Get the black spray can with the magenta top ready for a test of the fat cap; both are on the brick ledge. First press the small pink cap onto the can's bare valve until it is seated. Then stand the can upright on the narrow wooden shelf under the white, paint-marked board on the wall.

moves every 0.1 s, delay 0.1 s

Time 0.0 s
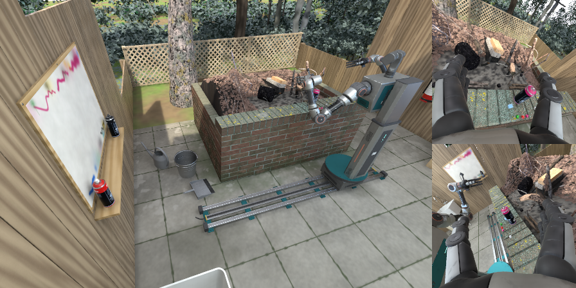C538 R855679808403521489498537593126t500425645i523574647m500574647r477574647e965724781 L709686738497525597595470511126t500576645i523426647m500426647r477426647e728747652

hold
Ri500503499r500503499
Ri500511495r500511495
Ri500517491r500517491
Ri500521487r500521487
Ri500516489r500516489
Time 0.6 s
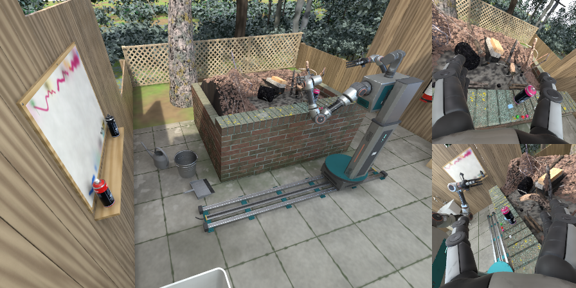C538 R855679808403521489498537593126t500425645i523586641m500574647r477586641e965724781 L709686738497525597595470511126t500576645i523426647m500426647r477426647e728747652

Ri500511492r500511492
Ri500507495r500507495
Ri500505496r500505496
Rt500501500 Lt500499500i500501500m500501500r500501500
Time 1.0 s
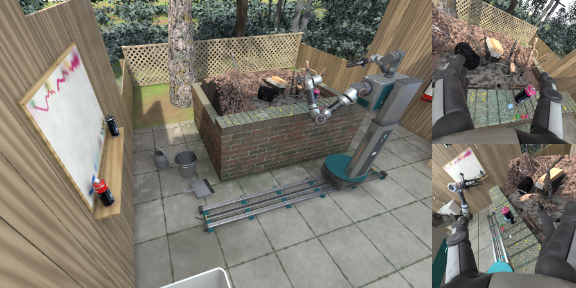C538 R855679808403521489498537593126t500424645i523602630m500574647r477602630e965724781 L709686738497525597595470511126t500576645i523426647m500426647r477426647e728747652

R497504497501500499500t500506500m500494500 L502503501500501500500t500494500i500506500m500506500r500506500
R492509493501500497500t500512500m500489500 L505506501501502501500t500488500i500512500m500512500r500512500
R485517487502501495500t500511500m500489500 L509511502501504502500t500489500i500512500m500512500r500512500
R480523482504501493500t500510499m500490499 L512515504501506503500t500496501i500501500m500501500r500501500
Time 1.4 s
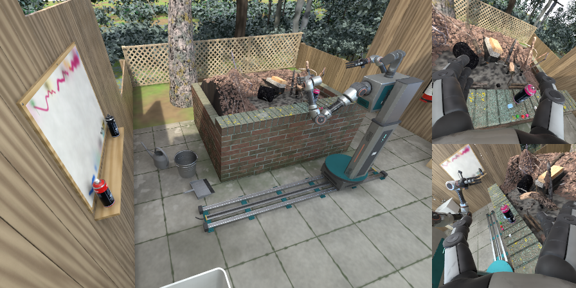C538 R852681806404525489499536593115t500433646i523600632m500565647r477600632e965724781 L711687738498524597595471509115t500567645i523435647m500435647r477435647e730748652

R476527478504501492500t500507499m500489499 L515519505502507503500t500486503i500505502m500505502r500505502
R475529477504501492500t500506500m500489500 L518522505502509503500t500500499i500502500m500502500r500502500
R475530477504501492500t500506500m500488500 L519525506502509504500t500500498
R474530477504502491500t500507500m500487500 L520525506502509504500t500502498i500498499m500498499r500498499
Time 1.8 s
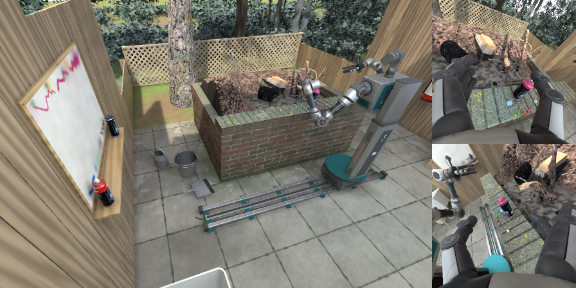C538 R842694796407536493504530595094t500441645i523600632m500552647r477600632e962726782 L718696740509522597597476497103t500560647i523440648m500440648r477440648e737755653

R474530477504502491500t500508500m500488500 L520524505502510503500t500488501i500505501m500505501r500505501
R474529477504501492500t500509500m500488500 L519524506502510503500t500499499i500500499m500500499r500500499
R474530477505501491500t500509500m500488500 L519524506502509504500t500492501i500504500m500504500r500504500
R475530477505501491500t500509500m500488500 L519524506502509504500t500505499i500498499m500498499r500498499
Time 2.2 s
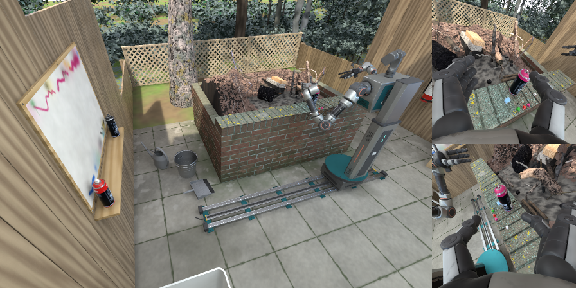C538 R831707786412548497510523597071t500449645i523600632m500537647r477600632e952731784 L727707743521520596597482483098t500557646i523442647m500442647r477442647e747763653

R475530476504501491500t500509500m500488500 L519524506502509504500e522513504
R474530477504502491500t500509500m500495500 L519524506502509504500
R474530477504502491500t500510500m500495500 L520524506502510504500
R474530477504501491500t500511500 L520525506502510503500
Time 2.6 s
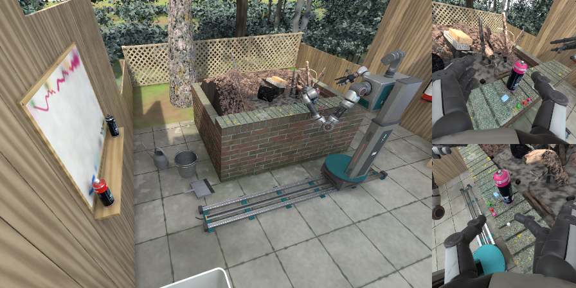C538 R820721776420560503514515598050t500459645i523600632m500526647r477600632e937736785 L736718746533518593594489469103t500561645i523440647m500440647r477440647e756769655

R474529477505501492500t500512500 L519525506502509503500
R474529476505501492500t500506500 L519524507502508504500
R474530476504501491500t500508498i500502499m500486496r500502499 L519523508502508504500
R474531477504501491500t500503499i500503497m500499500r500503497 L519523509502508503500
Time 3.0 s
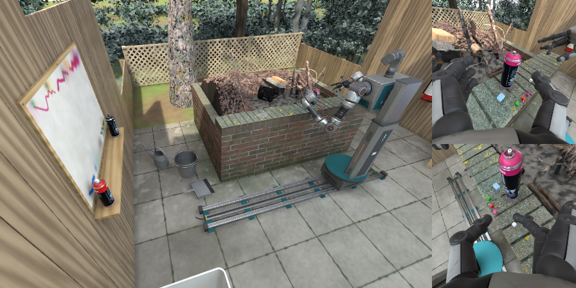C538 R808734766428569508517506598037t500469645i523600632m500523647r477600632e920741783 L745728749544517588590495456103t500561645i523440647m500440647r477440647e765772655

R474532479504501492500t500505499m500496499 L518523510501507502500
R475532481504501493500t500503501m500507502 L517522512501506502500e513506506
R476534484503501494500m500505501 L516519514501504502500e513505508
R478535489502501495500 L513515515e510504507
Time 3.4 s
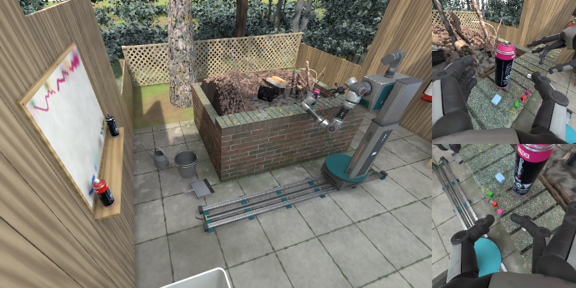C538 R797749757437577513519498598029t500474645i523602629m500521646r477602629e905744779 L753738754552517584585499448103t500561645i523440647m500440647r477440647e771775656

R481533495t500501500 L510512513e508503506
R485529500 L508509511e507502506
R490522502 L506507509
R494515501 L504505507
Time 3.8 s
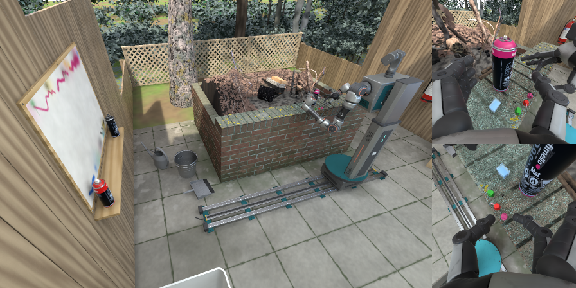C538 R789763755440579515519496598031t500475645i523602629m500523646r477603629e899748774 L757743759552517584585500447103t500561645i523440647m500440647r477440647e775777659

R497509501 L502503504
hold
hold
R500500500 L501500501t500499500i500501500m500501500r500501500
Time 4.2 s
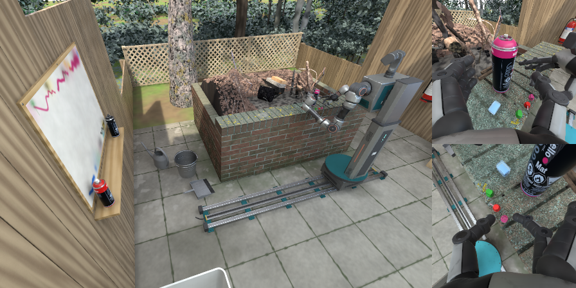C538 R788766755440578515519496598031t500475645i523603629m500524646r477603629e899750772 L758744761552517584585500447103t500561645i523440647m500440647r477440647e776777660

R499504500501501500500 L504501506t500492500i500506500m500506500r500506500
R499507501501502500500e499501499 L509502513t500488500i500512500m500512500r500512500
R499510501500503500500e500502498 L513503521t500495500i500501500m500501500r500501500
R500513501 L516503526t500496500i500501500m500501500r500501500
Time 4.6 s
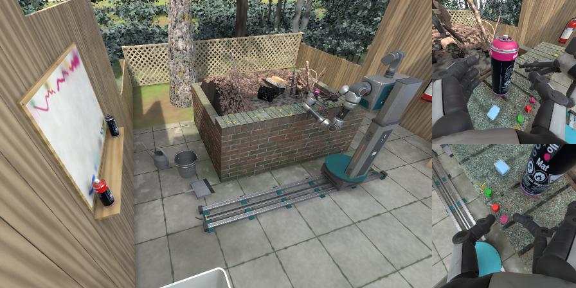C538 R788768756440578517521495598031t500475645i523603629m500524646r477603629e899750772 L761745765552517584585500447088t500554645i523448647m500448647r477448647e777777662

R500513500500501500500 L516503525499501500500t500505500i500502500m500502500r500502500
R500511500 L514503521t500500499i500505500m500505500r500505500
R500508500 L510503515t500497500i500505500m500505500r500505500
R500505500 L506501510t500495500i500504500m500504500r500504500
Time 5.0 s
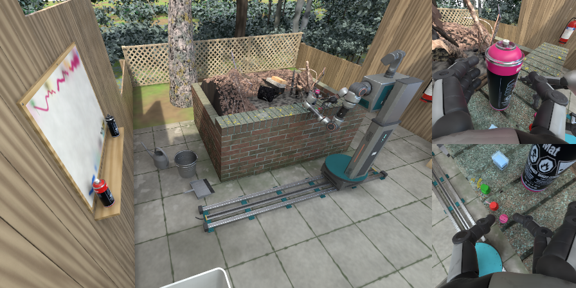C538 R788773756441578518523495597031t500475645i523603629m500524646r477603629e900752770 L767746775553518583584500446087t500554645i523450647m500450647r477450647e779778669

R500503500 L503500505t500496500
Lt500497500
Li500502500m500502500r500502500
Rt500503500m500497500 Lt500492500i500506500m500506500r500506500
Rt500505500m500495500 Lt500497500i500505500m500505500r500505500
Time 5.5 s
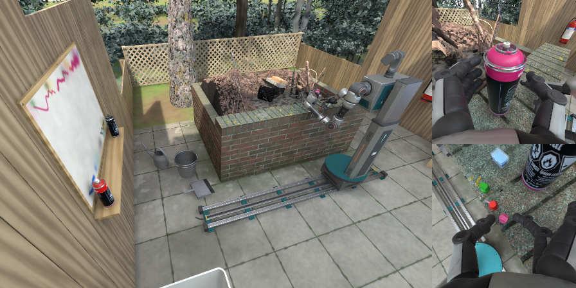C538 R788774756440578518523495597031t500475645i523603629m500524646r477603629e900753770 L768747777553518583584500446080t500550645i523453647m500453647r477453647e779778670

Rt500505500 Lt500492500i500509500m500509500r500509500
Rt500505500m500495500 Lt500491500i500512500m500512500r500512500
Rt500505500m500495500 Lt500491500i500505500m500505500r500505500
Rt500505500m500495500 Lt500495500i500505500m500501500r500498500
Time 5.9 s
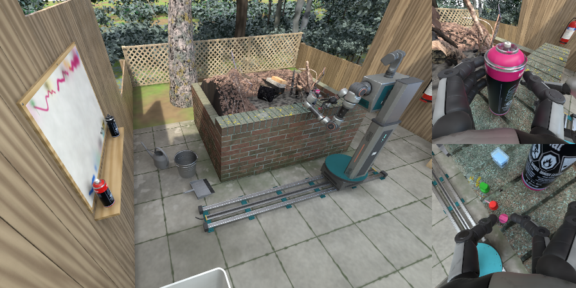C538 R788774756440578518523495597022t500480645i523603629m500519647r477603629e900753770 L768747777553518583584500446064t500543645i523462647m500461647r477461647e779778670

Rt500505500m500495500 Lt500494499i500502499m500503499r500503499
Rt500505500m500495500 Lt500487498i500507499m500508499r500508499
Rt500501499m500498499 Lt500481496i500511498m500511498r500511498
Rt500507497i500497502m500489495r500497502 Lr500510499
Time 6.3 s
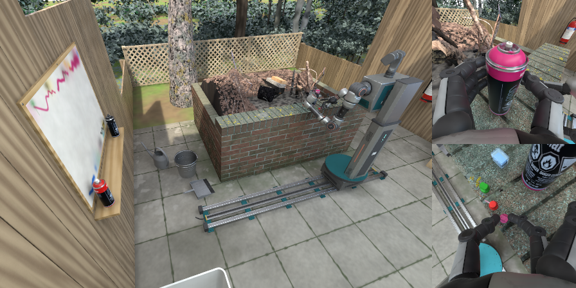C538 R788774756440578518523495597013t500484645i523603629m500514647r477603629e900753770 L768747777553518583584500446061t500541645i523463647m500462647r477462646e779778670

Rt500514494i500494505m500479490r500494505 Lt500481497i500512499m500512499r500511499
Rt500518492i500494505m500474487r500494505
Ri500494505m500476488r500494505
Rt500514494i500494505m500482492r500494505
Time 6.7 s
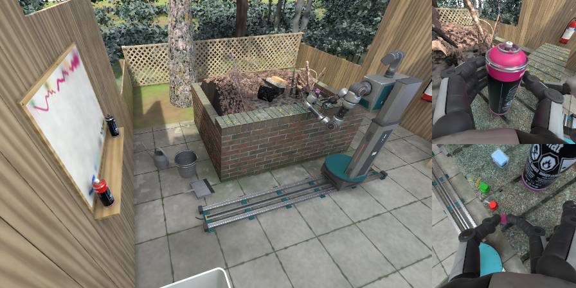C538 R788774756440578518523495597000t500489643i523597633m500506644r477597633e900753770 L768747777553518583584500446060t500541645i523463647m500463647r477462646e779778670

Rt500508496i500493505r500493505
Rt500509496i500493504m500488494r500493504
Rt500500502i500510492m500508504r500510492
R500501500
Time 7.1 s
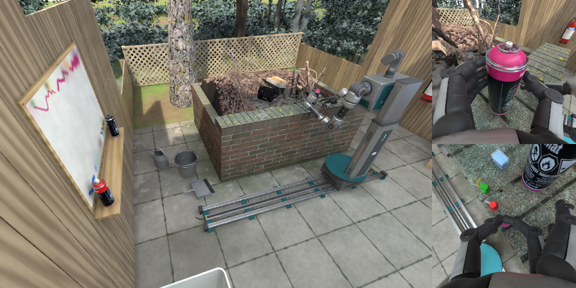C538 R788774756440578518523495597000t500491643i523589639m500504642r477589639e900753770 L768747777553518583584500446060t500541645i523463647m500463647r477462647e779778670

R500498500t500499501i500511492m500503502r500511492
R500494500t500501499i500502498m500496499r500502498
R501492500500501498500t500497499m500499499
R502492500499501496500t500490501i500500499m500509501r500500499
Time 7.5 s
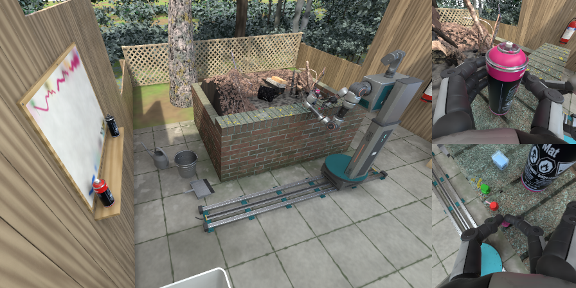C538 R788772756441579518523495597000t500491644i523601631m500507645r477601631e900752770 L768747777553518583584500446060t500541645i523463647m500463647r477463647e779778670

R502494500498502495500t500485501i500502498m500516502r500502498
R503496501499502495500m500515502
R502497501499501496500i500501500m500509501r500501500
R501498500499501497500i500501500r500501500e495494503
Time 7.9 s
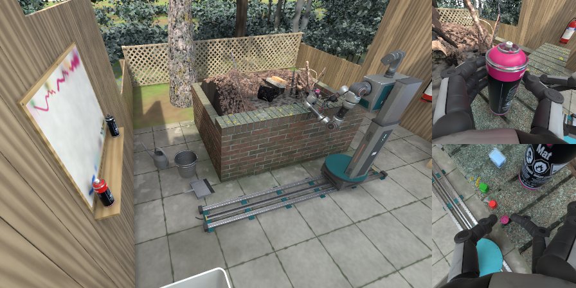C538 R789770756447583518525495597026t500478645i523602629m500521647r477602629e897750771 L768747777553518583584500446060t500541645i523463647m500463647r477463647e779778670

R501499500499501497500
R501499500
hold
hold
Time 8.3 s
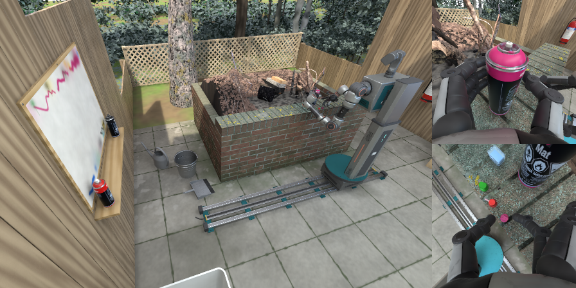C538 R790770756450585517526496596030t500475645i523602629m500523647r477602629e895749772 L768747777553518583584500446060t500541645i523463647m500463647r477463647e779778670

hold
R501507500
R501513501
R501513501500501499500
R501510500
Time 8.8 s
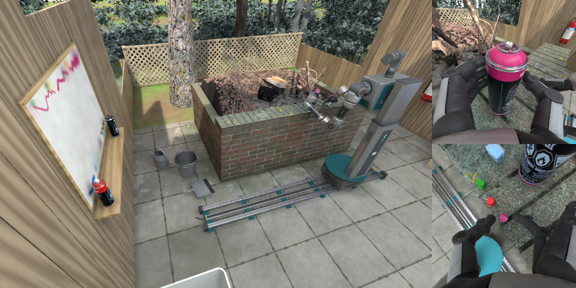C538 R790773756450585517526496596030t500475645i523602630m500523647r477602630e896750771 L768747777553518583584500446060t500541645i523463647m500463647r477463647e779778670

hold
R500501500
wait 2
R500500500t500504501m500495500
hold
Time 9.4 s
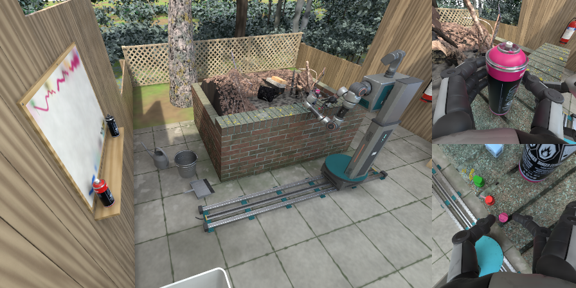C538 R790775756451585518527496596030t500475645i523602630m500523647r477602630e896751770 L768747777553518583584500446060t500541645i523463647m500463647r477463647e779778670

Rt500504500m500495500
Rt500506500m500495500
Rt500506500m500495500
Rm500495500
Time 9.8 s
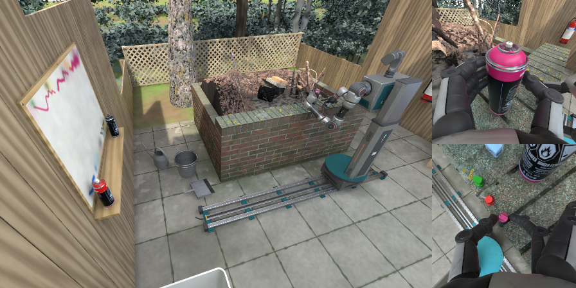C538 R790775756451585518527496596019t500481645i523602630m500517647r477602630e896751770 L768747777553518583584500446060t500541645i523463647m500463647r477463647e779778670

Rt500506500m500494500
Rt500501499m500498499
Rt500507497i500499501m500489495r500499501
Rt500514494i500496503m500479490r500496503
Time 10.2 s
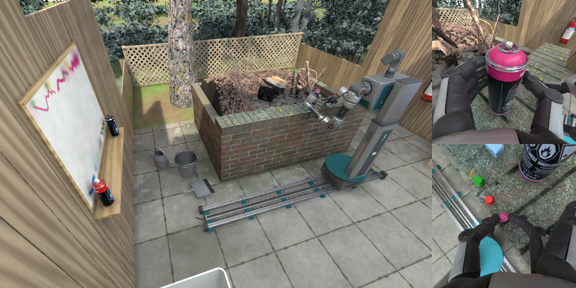C538 R790775756451585518527496596013t500484645i523602630m500514647r477602630e896751770 L768747777553518583584500446060t500541645i523463647m500463647r477463647e779778670

Rt500518491i500493506m500474486r500493506
Ri500494505r500494505
Rt500517492i500494505m500478489r500494505
Rt500516493i500493505m500479490r500493505
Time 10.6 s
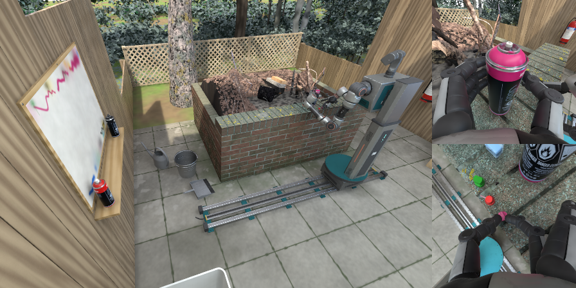C538 R790775756450585518527496596005t500487644i523596635m500509644r477596635e896751770 L768747777553518583584500446060t500541645i523463647m500463647r477463647e779778670

hold
Ri500496503r500496503
Rt500515493i500496502m500478489r500496502
Rt500508497i500498501m500489495r500498501 L499496500t500475495i500515497m500515497r500514498e501501504
Rt500499500i500501499m500499500r500501499 L498488499t500473494m500516497r500515498
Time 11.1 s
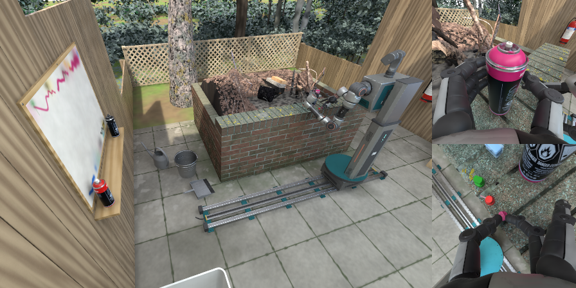C538 R790775756450585518527496596004t500488644i523589640m500510645r477589640e897751770 L768747777553518583584500446060t500541645i523463647m500463647r477463647e779778670

Ri500503498m500501500r500503498 L492484499i500516497
Rt500498500m500501500 L483486497
Rt500498500m500501500 L480492496
Rt500497500m500502500 L484496497
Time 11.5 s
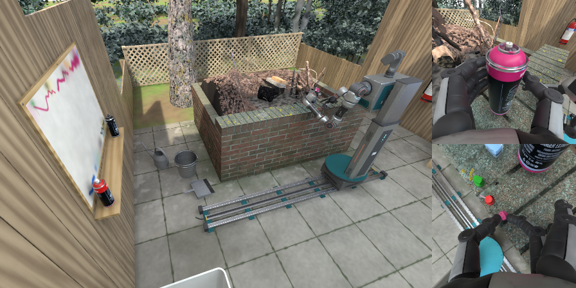C538 R790775756450585518527496596009t500486644i523590639m500512646r477590639e896751770 L765742777553518583584500446060t500541645i523464647m500463647r477463647e775777672

R500500500500498500500t500491500i500506496m500509500r500506496 L490498499
R500500500500494501500i500509493m500510500r500509493
R500500501500490501500t500493501i500509493r500509493
R500500501500486502500i500507494m500504501r500507494e510491512
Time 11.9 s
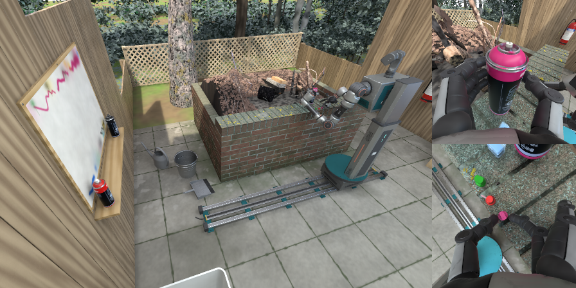C538 R790775756449585516523496597022t500480644i523595636m500519646r477595636e897750771 L760741776553518583584499446060t500541645i523464647m500463647r477463647e771776673

R499500502500483502500i500505496r500505496
R499500501500483502500
R500500501500484501500
R499499501500486501500
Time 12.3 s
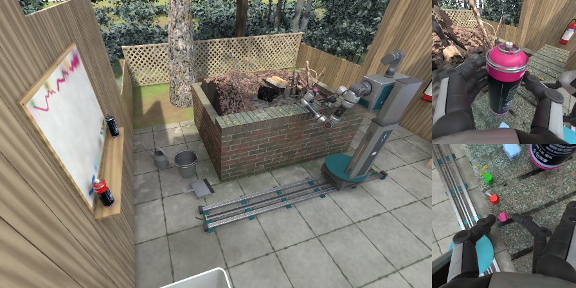C538 R789775757445584504500495600029t500476645i523602630m500523647r477602630e901747776 L760741776553518583584499446060t500541645i523464647m500463647r477463647e772776672

R499499502500489501500
R500500501499492501500
R500500500499495501500
hold
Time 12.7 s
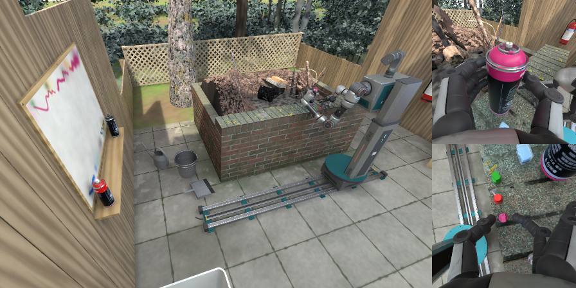C538 R789775757444583494482495598029t500476645i523602630m500523647r477602630e903743779 L760741776553518583584499446060t500541645i523464647m500463647r477463647e772776673

hold
Rt500503500m500497500
Rt500505500m500495500
Rt500505500m500495500
Rt500505500m500495500
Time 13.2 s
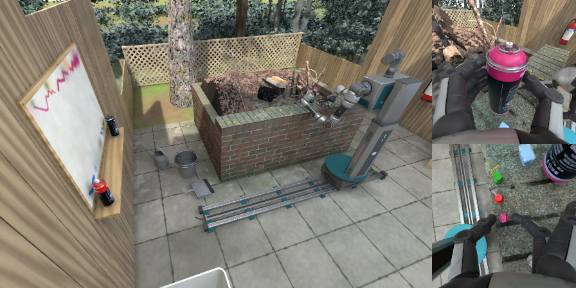C538 R789775757444582493481496598025t500478645i523602630m500520647r477602630e904743779 L760741776553518583584499446060t500541645i523464647m500463647r477463647e772776673

Rt500505500m500495500
Rt500505500m500495500
Rt500505500m500495500
Rt500505500m500495500
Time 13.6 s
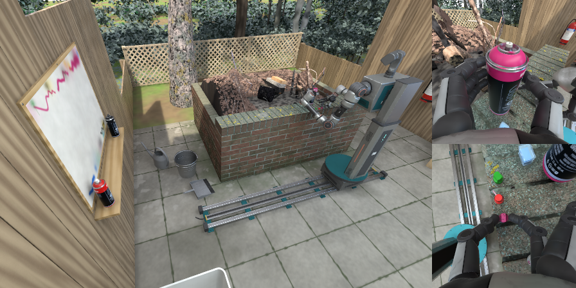C538 R789775757444582493481496598014t500484645i523602630m500515647r477602630e904743779 L760741776553518583584499446060t500541645i523464647m500463647r477463647e772776673

Rt500505500m500494500
Rt500501500m500498499
Rt500506497i500499501m500490495r500499501
Rt500511494i500496504m500481490r500496504
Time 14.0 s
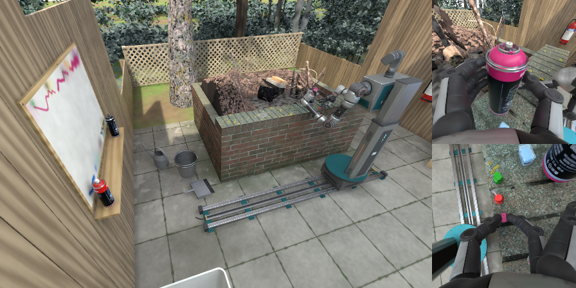C538 R789775757444582493481496598007t500487645i523602630m500512648r477602630e904743779 L760741776553518583584500446060t500541645i523464647m500463647r477463647e772776673

Rt500515492i500493506m500476487r500493506
Rt500515493i500493506r500493506
Ri500493505m500476487r500493505
Ri500493505m500475487r500493505
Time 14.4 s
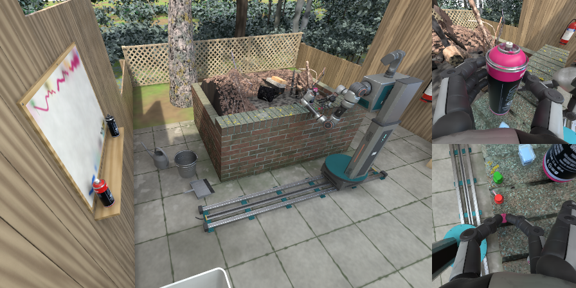C538 R789775757444582493481496598004t500489644i523597634m500510646r477597634e904743779 L760741776553518583584500446060t500541645i523464647m500463647r477463647e772776673

Rt500515493
R500498500i500494504r500494504
R500489500
R500477500e495487508
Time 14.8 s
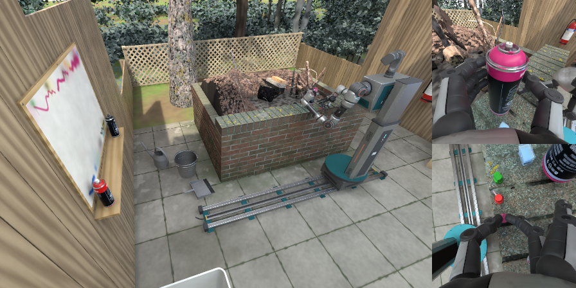C538 R789775757444582493481496598003t500489644i523589640m500510646r477589640e903743780 L760741776553518583584500446060t500541645i523464647m500463647r477463647e772776673

R499463501500501500500e491480512
R497452503
R495448504500502499500
R493448506500504499500
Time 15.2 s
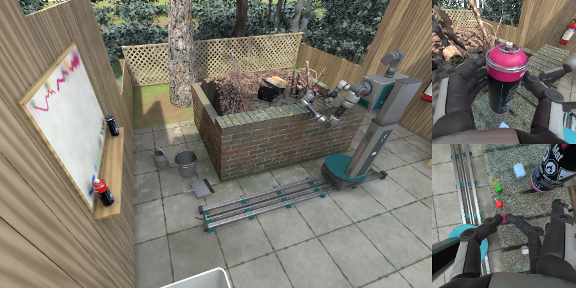C538 R788760757444582493482496598003t500489644i523586642m500510646r477586642e900736784 L760741776553518583584499446060t500541645i523464647m500463647r477463647e772776672

R492447506500504500500
R492447507500503500500e482467510
R491448508500503500500e482465509
R489450511500504500500
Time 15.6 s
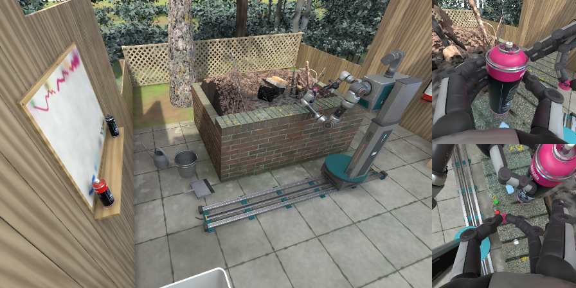C538 R785736760444583496487496599003t500489644i523586642m500510646r477586642e892723788 L760741776553518583584500446060t500541645i523464647m500463647r477463647e772776673

R481461519500504500500
R473474527500503500500
R471489529500502500500
R474500527
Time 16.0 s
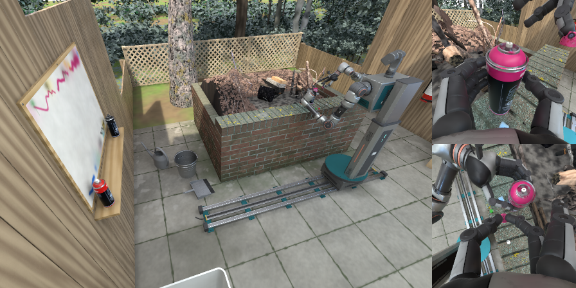C538 R777719768444583499493496600003t500489644i523586642m500510646r477586642e883710789 L760741776553518583584500446060t500541645i523464647m500463647r477463647e772776672

R481504520501501501500
R487503513 L500499499
R494502507501501501500
hold
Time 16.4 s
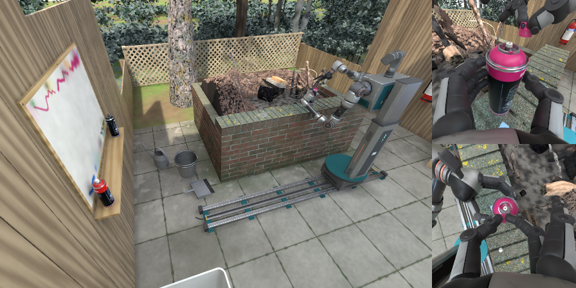C538 R768720777444583500494496600003t500489644i523586642m500510646r477586642e878707787 L760741776553518583584499446060t500541645i523464647m500463647r477463647e772776672

hold
R500500500
hold
R498500500
R496500499
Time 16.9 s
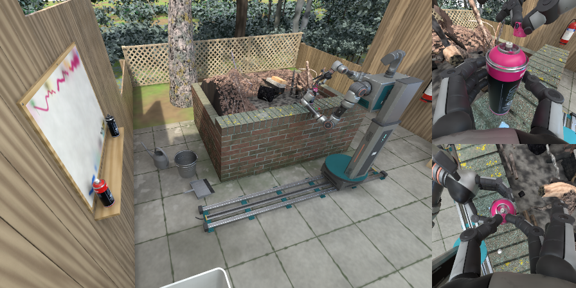C538 R767720778444583501494495600003t500489644i523586642m500510646r477586642e878707787 L760741776553518583584499446060t500541645i523464647m500463647r477463647e772776672

R495500499
R495501499
R495501499
R495500499
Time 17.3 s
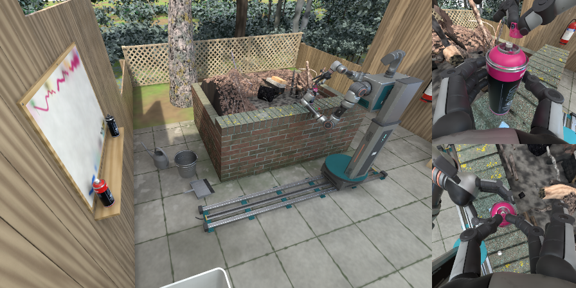C538 R765720778444583501494495600003t500489644i523586642m500510646r477586642e876707786 L760741776553518583584500446060t500541645i523464647m500463647r477463647e772776672

R495500499
R496501499
R497503500
R499504500
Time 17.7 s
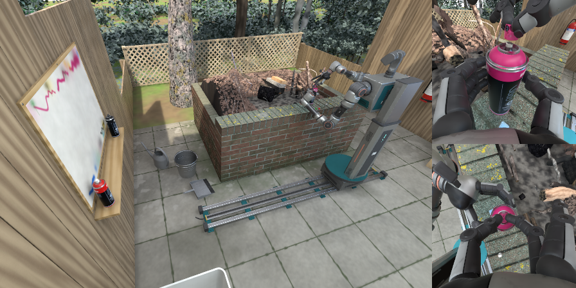C538 R763720777444583501494495600003t500489644i523586642m500510646r477586642e874707785 L760741776553518583584500446060t500541645i523464647m500463647r477463647e772776672

R500505499
R500505499
R500505500
R500505500
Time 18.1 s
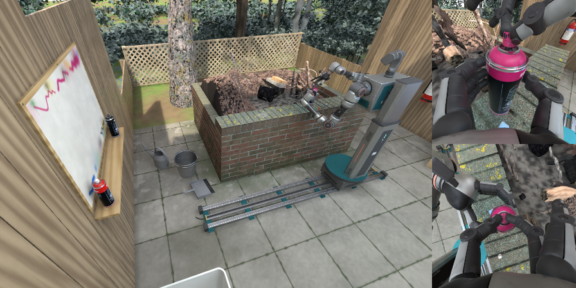C538 R763722777444583501494495600003t500489644i523586642m500510646r477586642e874708785 L760741776553518583584499446060t500541645i523464647m500463647r477463647e772776672

R500505500
R500506500
R500508500
R500509500
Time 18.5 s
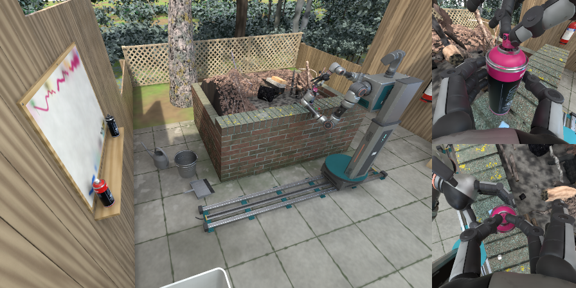C538 R763723777443582501494495600003t500489644i523586642m500510646r477586642e874709785 L760741776553518583584499446060t500541645i523464647m500463647r477463647e772776672

R500510500
R501510500
R500511500e502501501
R500512499e501502500
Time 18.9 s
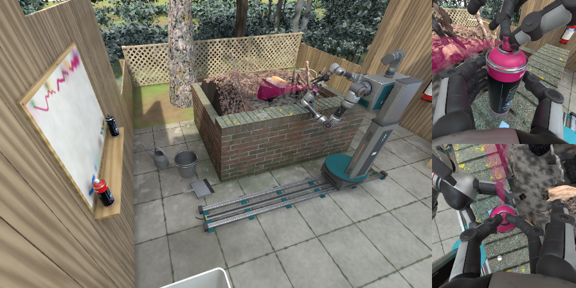C538 R763725778443582501494495600003t500489644i523586642m500510646r477586642e875710785 L760742776553518583584499446060t500541645i523464647m500463647r477463647e772776672

R500498500500500500500e499501499 L500500500500500500500
hold
hold
Rt500512494i500499500m500480488r500499500
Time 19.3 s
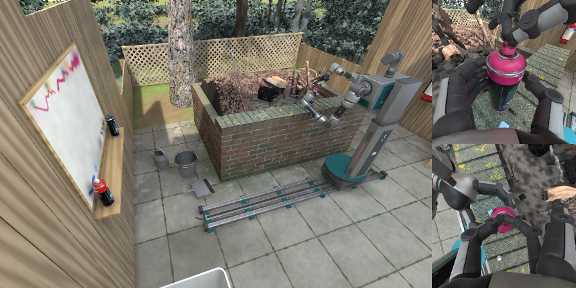C538 R763724778443582501494495600000t500492643i523586642m500505644r477586642e875709785 L760742776553518583584500446059t500541645i523464647m500464647r477464647e772776672

hold
Ri500498501r500498501 L500499500
R500499499499500499500i500496502r500496502
R500495499t500499501i500517488m500499500r500517488
R500492499t500505498i500514491m500489495r500514491
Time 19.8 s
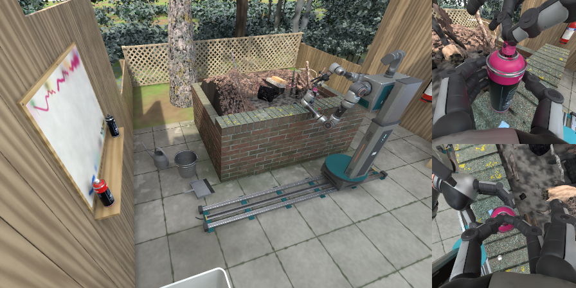C538 R763724778443582500494496600000t500493643i523584643m500505644r477584643e875709785 L760742776553518583584500446059t500541645i523464647m500464647r477464647e772776672

Rt500511494i500505496m500480489r500505496
Rt500514493i500497502m500478487r500497502
Rt500500502i500507494m500501502r500507494
Rt500500502m500500502
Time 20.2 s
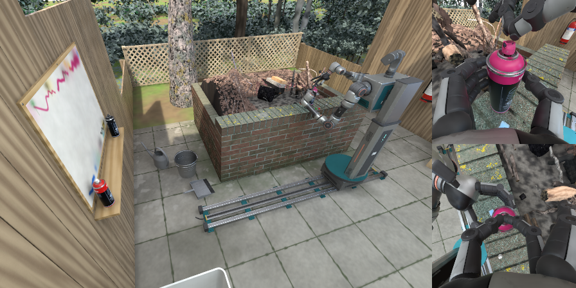C538 R763722777444583500494496600000t500492643i523593637m500504644r477593637e874708785 L760742776553518583584499446059t500541645i523464647m500464647r477464647e772776672

Rt500501502
R501498500t500502499m500496498
R508491500t500509496i500498502m500485493r500498502
R517483500t500507497i500494505m500488495r500494505
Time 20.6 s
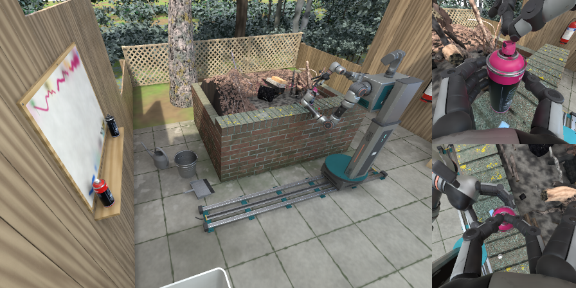C538 R763722777444583500494496600000t500491645i523602630m500506646r477602630e874708785 L760742776553518583584499446059t500541645i523464647m500464647r477464647e772776672

R528477502500501500500t500501498i500495504m500496497r500495504
R537473506500503501500t500489500i500500499m500511500r500500499 L501497500
R545479511500505502500t500482500i500505496m500520500r500505496 L500488500
R549487515499506502500m500519501 L498477499500499500500
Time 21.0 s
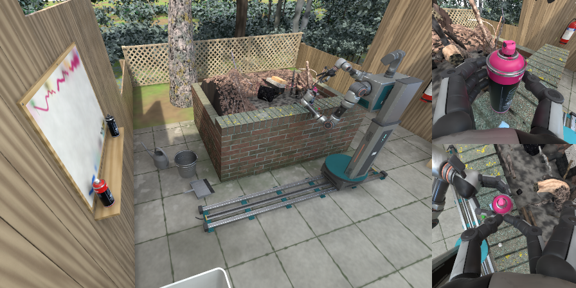C538 R776711779442581503498495600004t500487644i523598633m500509646r477598633e882706790 L760741776553518583584499446059t500541645i523464647m500464647r477464647e771776672

R550492518499507502500 L488471494500493500500
R550493519500507503500e546507511 L476470488500487500500e491497497
R550494518500507503500e547506509 L468475484501484500500e495498493
R550494518499508503500 L466481483501482500500e497499490
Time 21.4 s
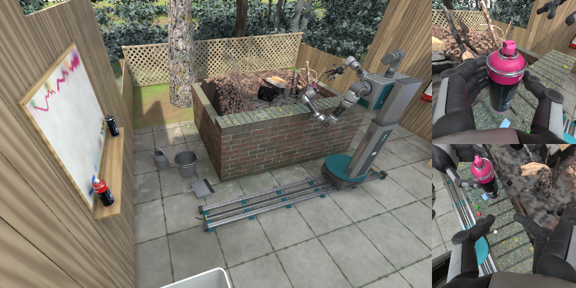C538 R798708787439578509508495600033t500474645i523603629m500525647r477603629e901710795 L752729772541519589591499458059t500541645i523464647m500464647r477464647e767774673

R550494519499508503500 L465485484500481500500e497500489
R550494520499508502500 L465486484500481500500e497499491
R550494519499508502500 L465485484500482500500e497499493
R550494518500508503500 L465485484500482500500e495499495
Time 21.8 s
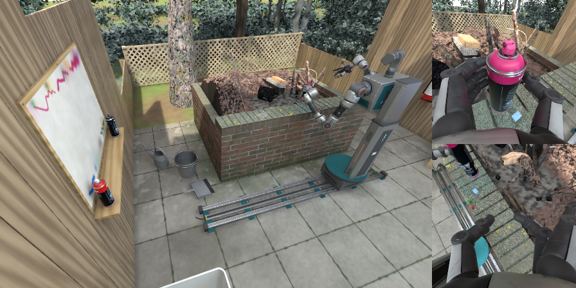C538 R820705796436576515521497598034t500474645i523602629m500525647r477602629e921713797 L736722765515519597599499485059t500541645i523464647m500464647r477464647e765774668

R550494519500508503500 L466485484500481500500e495499496
R549494519499507502500 L466485484500481500500e494498498
R544495516499507502500 L465485484501481500500e493497501
R537496513500506502500 L466485485501482500500e492497503
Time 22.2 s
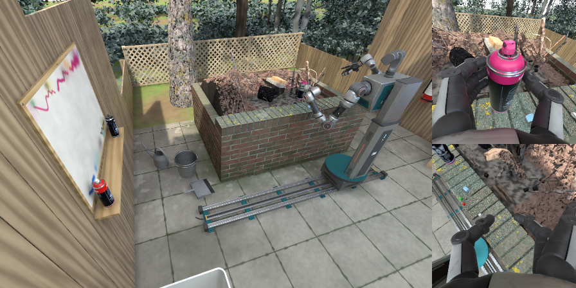C538 R841702804435573523532499595034t500474645i523602629m500525647r477602629e942715794 L720716758488519598599499512059t500541645i523464647m500464647r477464647e762772667

R527497510500504501500 L470487487500483500500e492496504
R518498507500503501500 L474489489500486500500e493496504
R509499504 L481492492500489500500e495497504
L487494494500493500500e496498504
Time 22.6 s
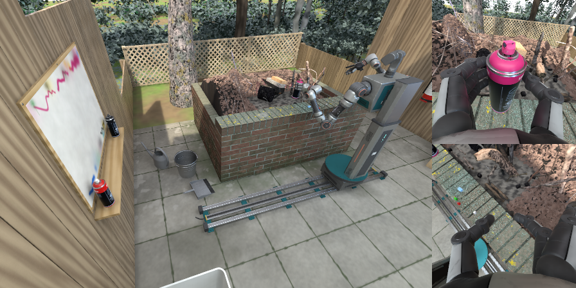C538 R852701808435571527537500593034t500474645i523602629m500525647r477602629e955715790 L707711752466518592594499535059t500541645i523464647m500464647r477464647e759771668

L494497497500496500500
L498499499
hold
L501499500
hold
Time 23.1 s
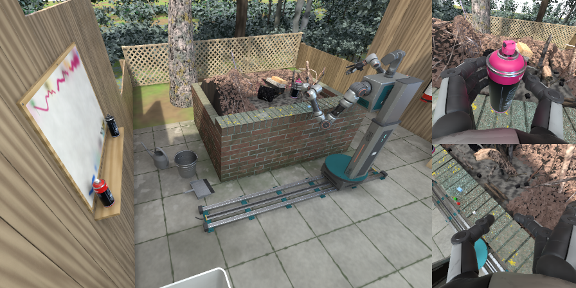C538 R852701808435571527537500593034t500474645i523602629m500525647r477602629e955715790 L704710751461519590592499539059t500541645i523464647m500464647r477464647e758770669

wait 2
B500503501
B500506502
B500510504
B500513505
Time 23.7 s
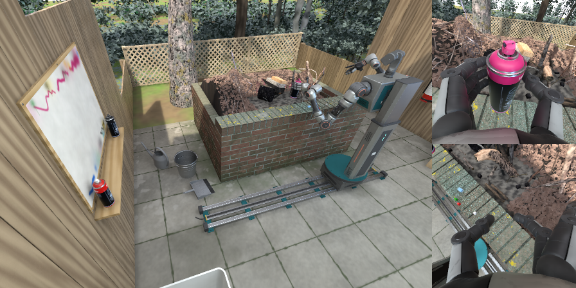C538 R850701808434571526537500593034t500474645i523602629m500525647r477602629e954715790 L703710750461519590592499540059t500541645i523464647m500464647r477464647e757770668

B500516506
B500518507
B501521508
B501525509
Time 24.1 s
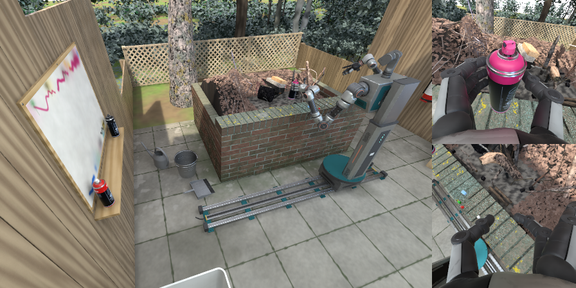C538 R840701805434571525535500594034t500474645i523602629m500525647r477602629e945715789 L694710744459518589591499542059t500541645i523464647m500464647r477464647e750770664

B500528511
R499499499 B501531512
B502533513
B502536513
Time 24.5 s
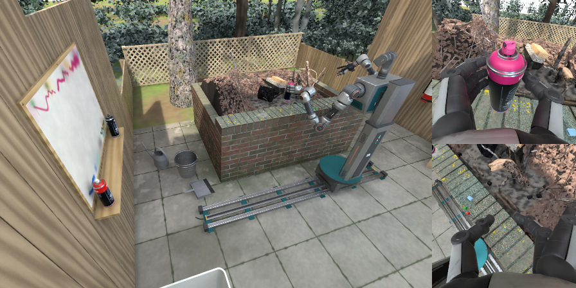C538 R823701800433571523532500595034t500474645i523602629m500525647r477602629e930715789 L679710735456518588589499545059t500541645i523464647m500464647r477464647e739770657

B502540514
B503543516
B504545517
B505547518
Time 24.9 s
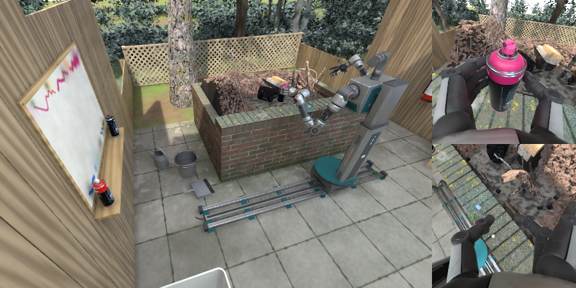C538 R800701794432571520528500596034t500474645i523602629m500525647r477602629e908715787 L659710722452518586587499549059t500541645i523464647m500464647r477464647e723770647

B506550518
B507553519
B508555520
B508557521
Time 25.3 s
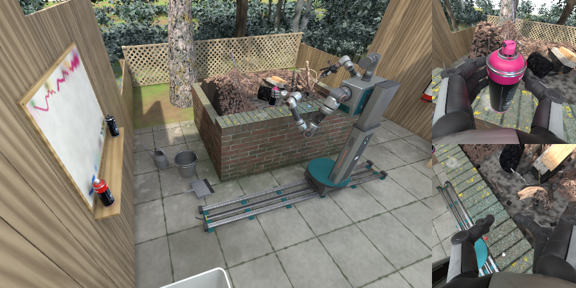C538 R770701785431571516522500598034t500474645i523602629m500525647r477602629e879715784 L635710705447519583584499554059t500541645i523464647m500464647r477464647e703770634

B510559522
B512561523
B513563523
B515564523
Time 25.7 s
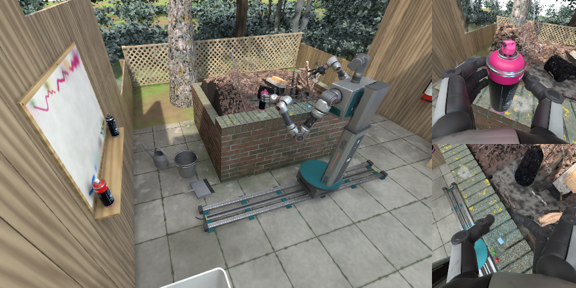C538 R736701774430571511515500599034t500474645i523602629m500525647r477602629e845715781 L606710685442519579581499559059t500541645i523464647m500464647r477464647e679770619

B516566524
B517567525
B520568525
B521569525
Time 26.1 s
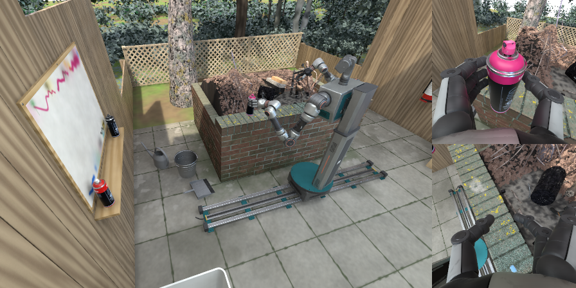C538 R697701761430571506508500600034t500474645i523602629m500525647r477602629e807715776 L574710663436518575576499565059t500541645i523464647m500464647r477464647e653770602

B522570525
B525570526
B526570526
B527570526
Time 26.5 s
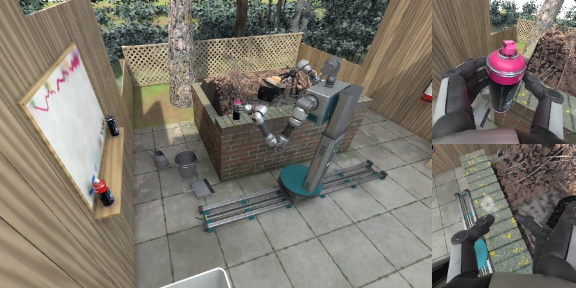C538 R657701747430571500500500600034t500474645i523602629m500525647r477602629e765715770 L542710639430518569571499571059t500541645i523464647m500464647r477464647e625770585

B529569527
L500499500500500501500 B531569527
B532568526
B533568526
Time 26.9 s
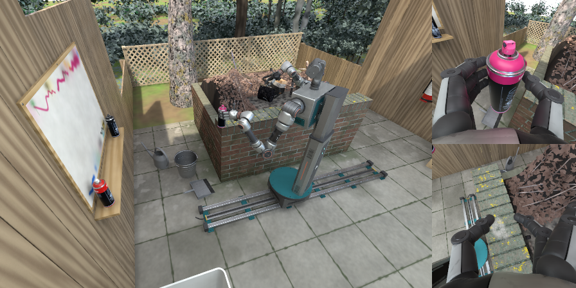C538 R615701731430571494492500600034t500474645i523602629m500525647r477602629e721715762 L509710614425518564565499576059t500541645i523464647m500464647r477464647e597770567

B534567526
B536565526
B537563526
B537562526
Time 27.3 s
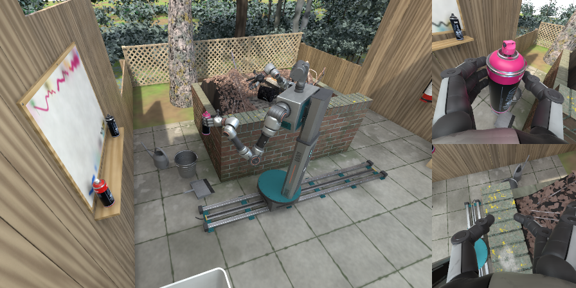C538 R574701715430571489484500599034t500474645i523602629m500525647r477602629e678715754 L478710590420518557558499581059t500541645i523464647m500464647r477464647e570771549

B537561526
B538559525
L501499499 B539557524
B539555524
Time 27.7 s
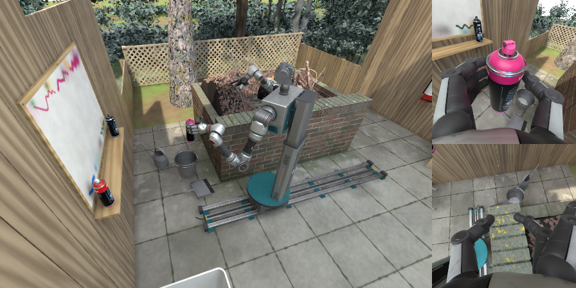C538 R536701698432571483476500597034t500474645i523602629m500525647r477602629e636715745 L450710566416518551552499586059t500541645i523464647m500464647r477464647e545771532

B539552524
B538550523
B538548522
B538546521
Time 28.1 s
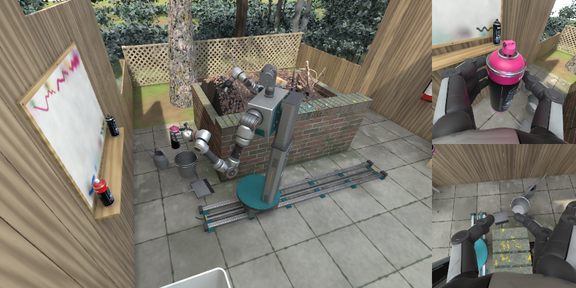C538 R502701683433571479469500595034t500474645i523602629m500525647r477602629e597715736 L425710545412518545545499589059t500541645i523464647m500464647r477464647e522771517

B537544521
B536541520
B535538519
B534536518
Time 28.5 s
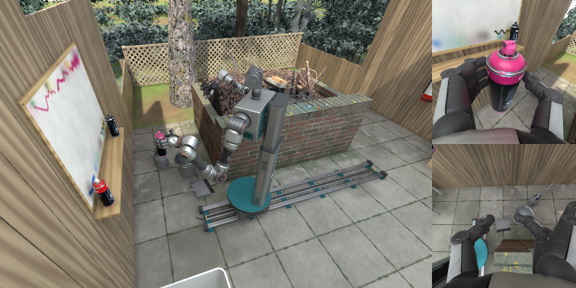C538 R472701669434571474463500593034t500474645i523602629m500525647r477602629e563715728 L404710526410518539540499592059t500541645i523464647m500464647r477464647e502771504

B532534518
B531531517
B530528516
B528527514
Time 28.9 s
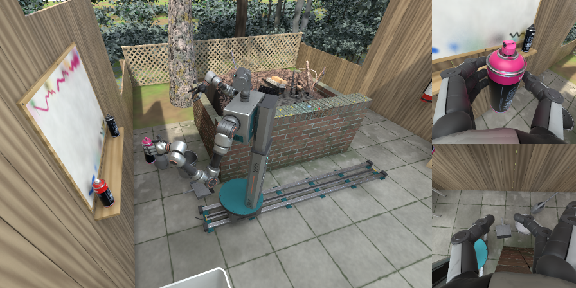C538 R448701657436571471458500591034t500474645i523602629m500525647r477602629e535715721 L388710511408518534535499594059t500541645i523464647m500464647r477464647e487771494

B526525513
B524522512
B522520512
B520518511
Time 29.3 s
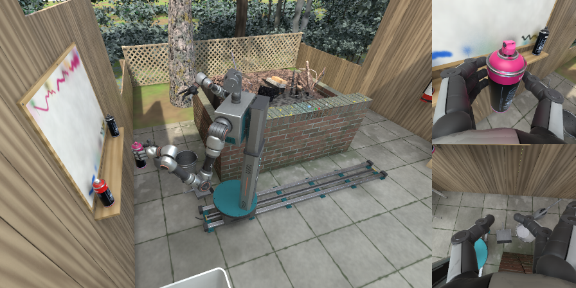C538 R430701648437571468455500589034t500474645i523602629m500525647r477602629e514715715 L376710499407518531531499595059t500541645i523464647m500464647r477464647e475771486

B518515509
B516513508
B513512507
B511510506
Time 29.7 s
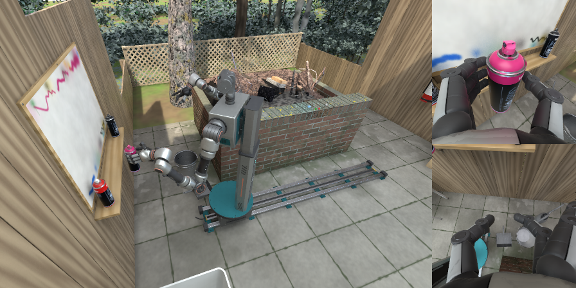C538 R418701642438571467452500588034t500474645i523602629m500525647r477602629e500715710 L369710492406518528528500596059t500541645i523464647m500464647r477464647e467771481

B509507504
B507505503
B505503502
hold
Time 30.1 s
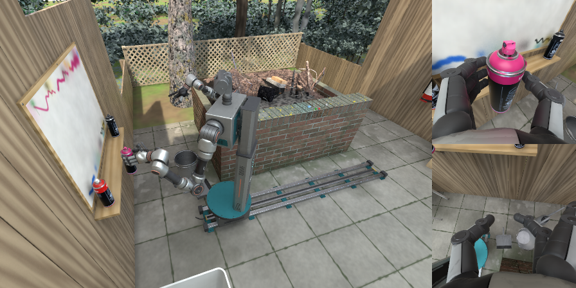C538 R413701639438571466451500587034t500474645i523602629m500525647r477602629e492715708 L365710489405518527527499596059t500541645i523464647m500464647r477464647e463771478

hold
hold
hold
hold
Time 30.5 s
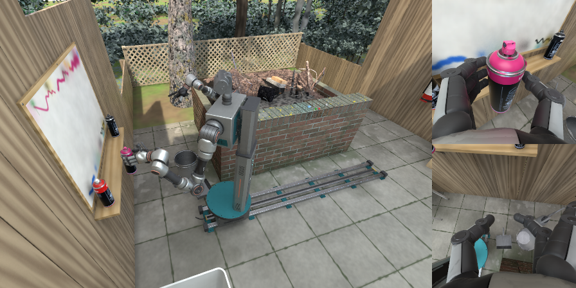C538 R413701639438571466451500587034t500474645i523602629m500525647r477602629e492715708 L365710488405518527527499596059t500541645i523464647m500464647r477464647e463771478

hold
hold
hold
L492500500
L481501500
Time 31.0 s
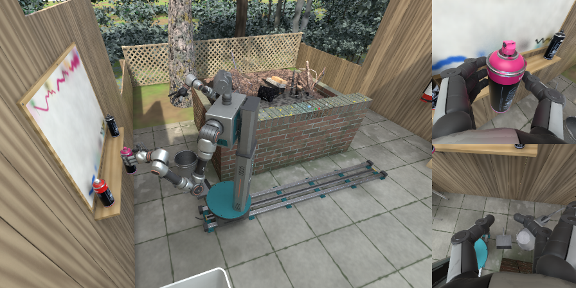C538 R413701639438571466451500587034t500474645i523602629m500525647r477602629e492715708 L365710488405518527527499596059t500541645i523464647m500464647r477464647e463771478

L469502499499500499500
L461503498499500498500e474490500
L457503499e472489503
L457503499499499499500e473488502
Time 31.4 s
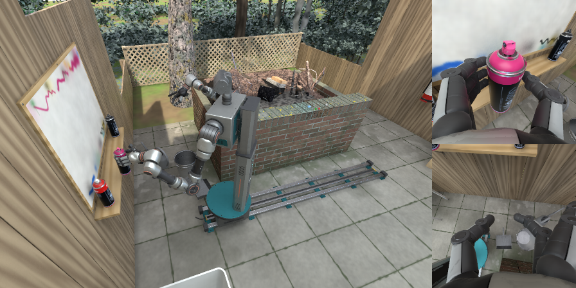C538 R413701639438571466451500587034t500474645i523602629m500525647r477602629e492715708 L352711488406520527527500596059t500541645i523464647m500464647r477464647e455768478

L461504499499499499500e476489502
L466505499499500499500e481491503
L474508499
L481510499
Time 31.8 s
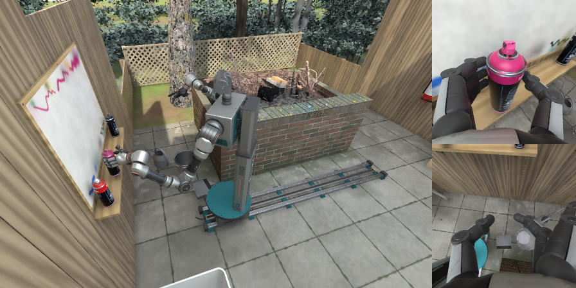C538 R413701639438571466451500587034t500474645i523602629m500525647r477602629e492715708 L335713487406522527527500596059t500541645i523464647m500464647r477464647e444763478

L488510499
L493508499
L497505500
hold
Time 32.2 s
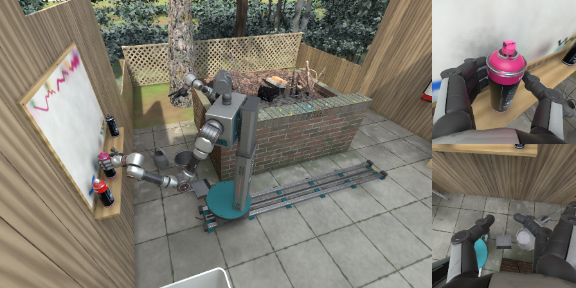C538 R413701639438571466451500587034t500474645i523602629m500525647r477602629e492715708 L328718487406523526527501596059t500541645i523464647m500464647r477464647e443762479

hold
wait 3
L501498499
hold
hold
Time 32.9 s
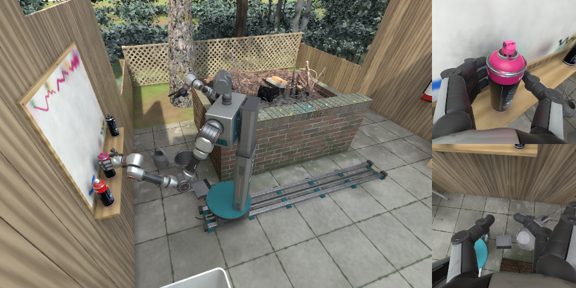C538 R413701639438571466451500587034t500474645i523602629m500525647r477602629e492715708 L328718487406522526527501596059t500541645i523464647m500464647r477464647e443762479

hold
L501500501
L501501501
L500502500
L500502500
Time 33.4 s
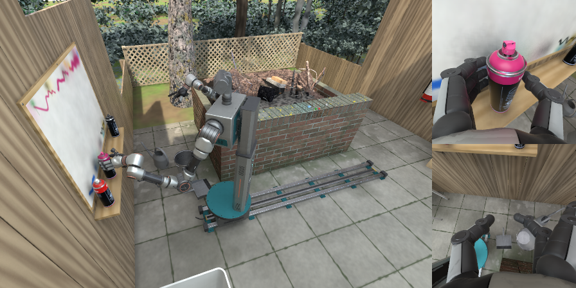C538 R413701639438571466451500587034t500474645i523602629m500525647r477602629e492715708 L328719487406522526527501596059t500541645i523464647m500464647r477464647e443762479

L501502500
L501502500
L500501500
L500502500
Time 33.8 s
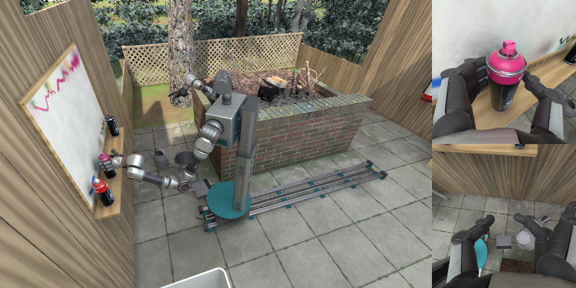C538 R413701639438571466451500587034t500474645i523602629m500525647r477602629e492715708 L328720487406522526527501596059t500541645i523464647m500464647r477464647e444763479

L500503500
L500500500
hold
hold
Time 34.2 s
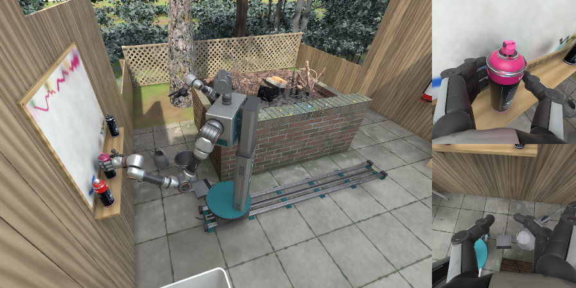C538 R413701639438571466451500587034t500474645i523602629m500525647r477602629e492715708 L328720487406522526527501596059t500541645i523464647m500464647r477464647e444763479

hold
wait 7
R500500501
hold
Lt500483497i500509499m500509499r500508499
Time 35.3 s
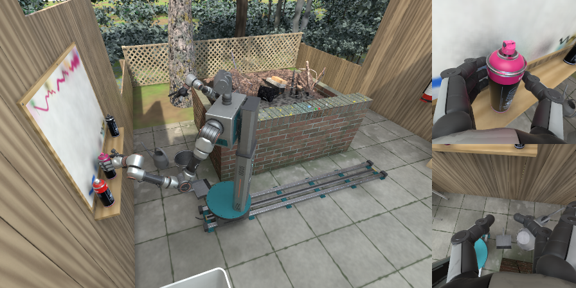C538 R413701639438571466451500587034t500474645i523602629m500525647r477602629e492715708 L328720487406522526527501596059t500541645i523464647m500464647r477464647e444763479

Lt500497500i500502500m500502500r500501500
Lt500501500i500499500m500499500r500499500
Lt500501500i500499500m500499500r500499500
L500500501t500502500i500498500m500498500r500498500
Lt500502500i500498500m500498500r500497500
Lt500507500i500491500m500491500r500490500
Lt500508500i500489500m500490500r500489500
Lt500506500i500489499
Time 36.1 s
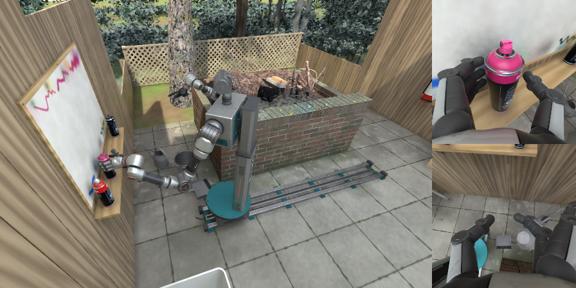C538 R413701639438571466451500587034t500474645i523602629m500525647r477602629e492715708 L328720487406522526527501596072t500546645i523456647m500457647r477457647e444763479

Li500496500r500496500
hold
Li500501500
L503500499
L512500496
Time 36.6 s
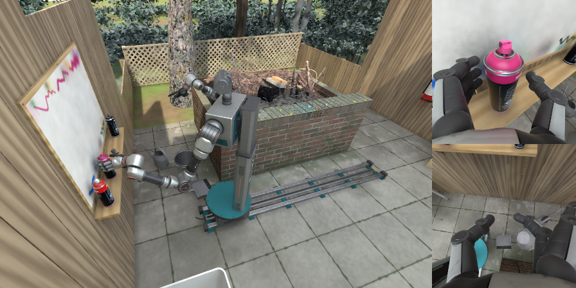C538 R413701639438571466451500587034t500474645i523602629m500525647r477602629e492715708 L328720487406522526527501596081t500550645i523450647m500451647r477451647e444763479

L522499493t500505500i500496500m500496500r500496500
L532497490t500510500i500490500m500490500r500490500e521508493
L539494489t500516500i500485500m500485500r500485500e523508492
L541491489i500488500m500487500r500487500e523506490
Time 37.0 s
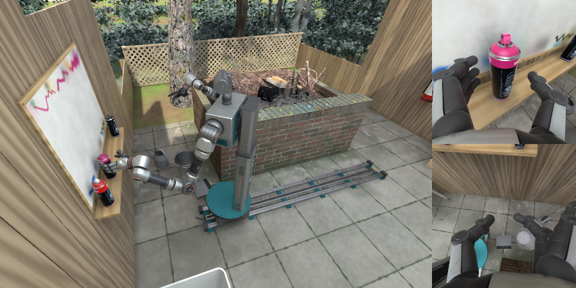C538 R413701639438571466451500587034t500474645i523602629m500525647r477602629e492715708 L340719483406522526527501596094t500556645i523444647m500445647r477445647e450765477

L538489489e520503489
L533488490e515501490
L526490492
L518493495
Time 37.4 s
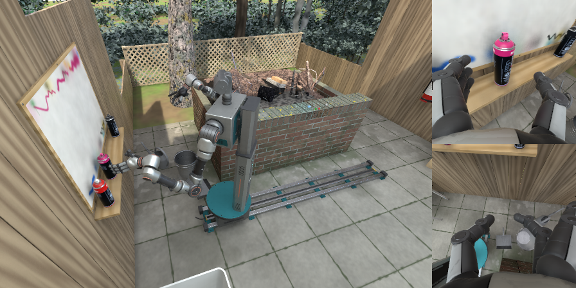C538 R413701639438571466451500587034t500474645i523602629m500525647r477602629e492715708 L356714479406522526527501596114t500566645i523435647m500434647r477434647e460767473

L511495497
hold
hold
hold
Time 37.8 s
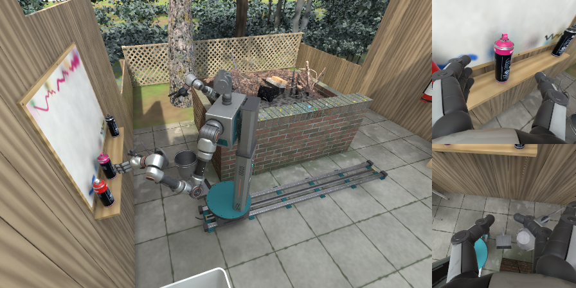C538 R413701639438571466451500587034t500474645i523602629m500525647r477602629e492715708 L360712478406522526527501596115t500567645i523435647m500434647r477434647e462767471

hold
hold
hold
hold
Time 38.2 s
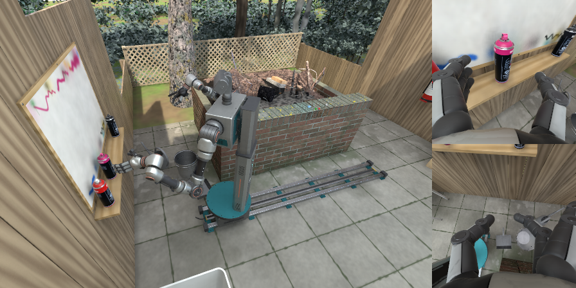C538 R413701639438571466451500587034t500474645i523602629m500525647r477602629e492715708 L360712478406522526527501596115t500567645i523435647m500434647r477434647e462767471

hold
hold
hold
hold
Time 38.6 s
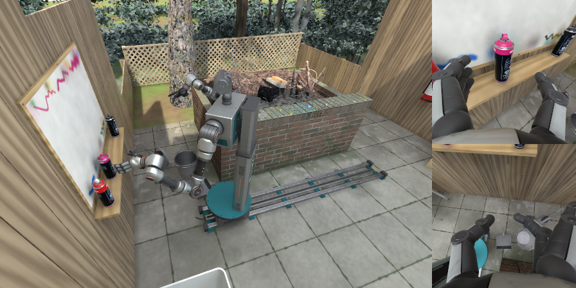C538 R413701639438571466451500587034t500474645i523602629m500525647r477602629e492715708 L360712478406522526527501596115t500567645i523435647m500434647r477434647e462767471

done
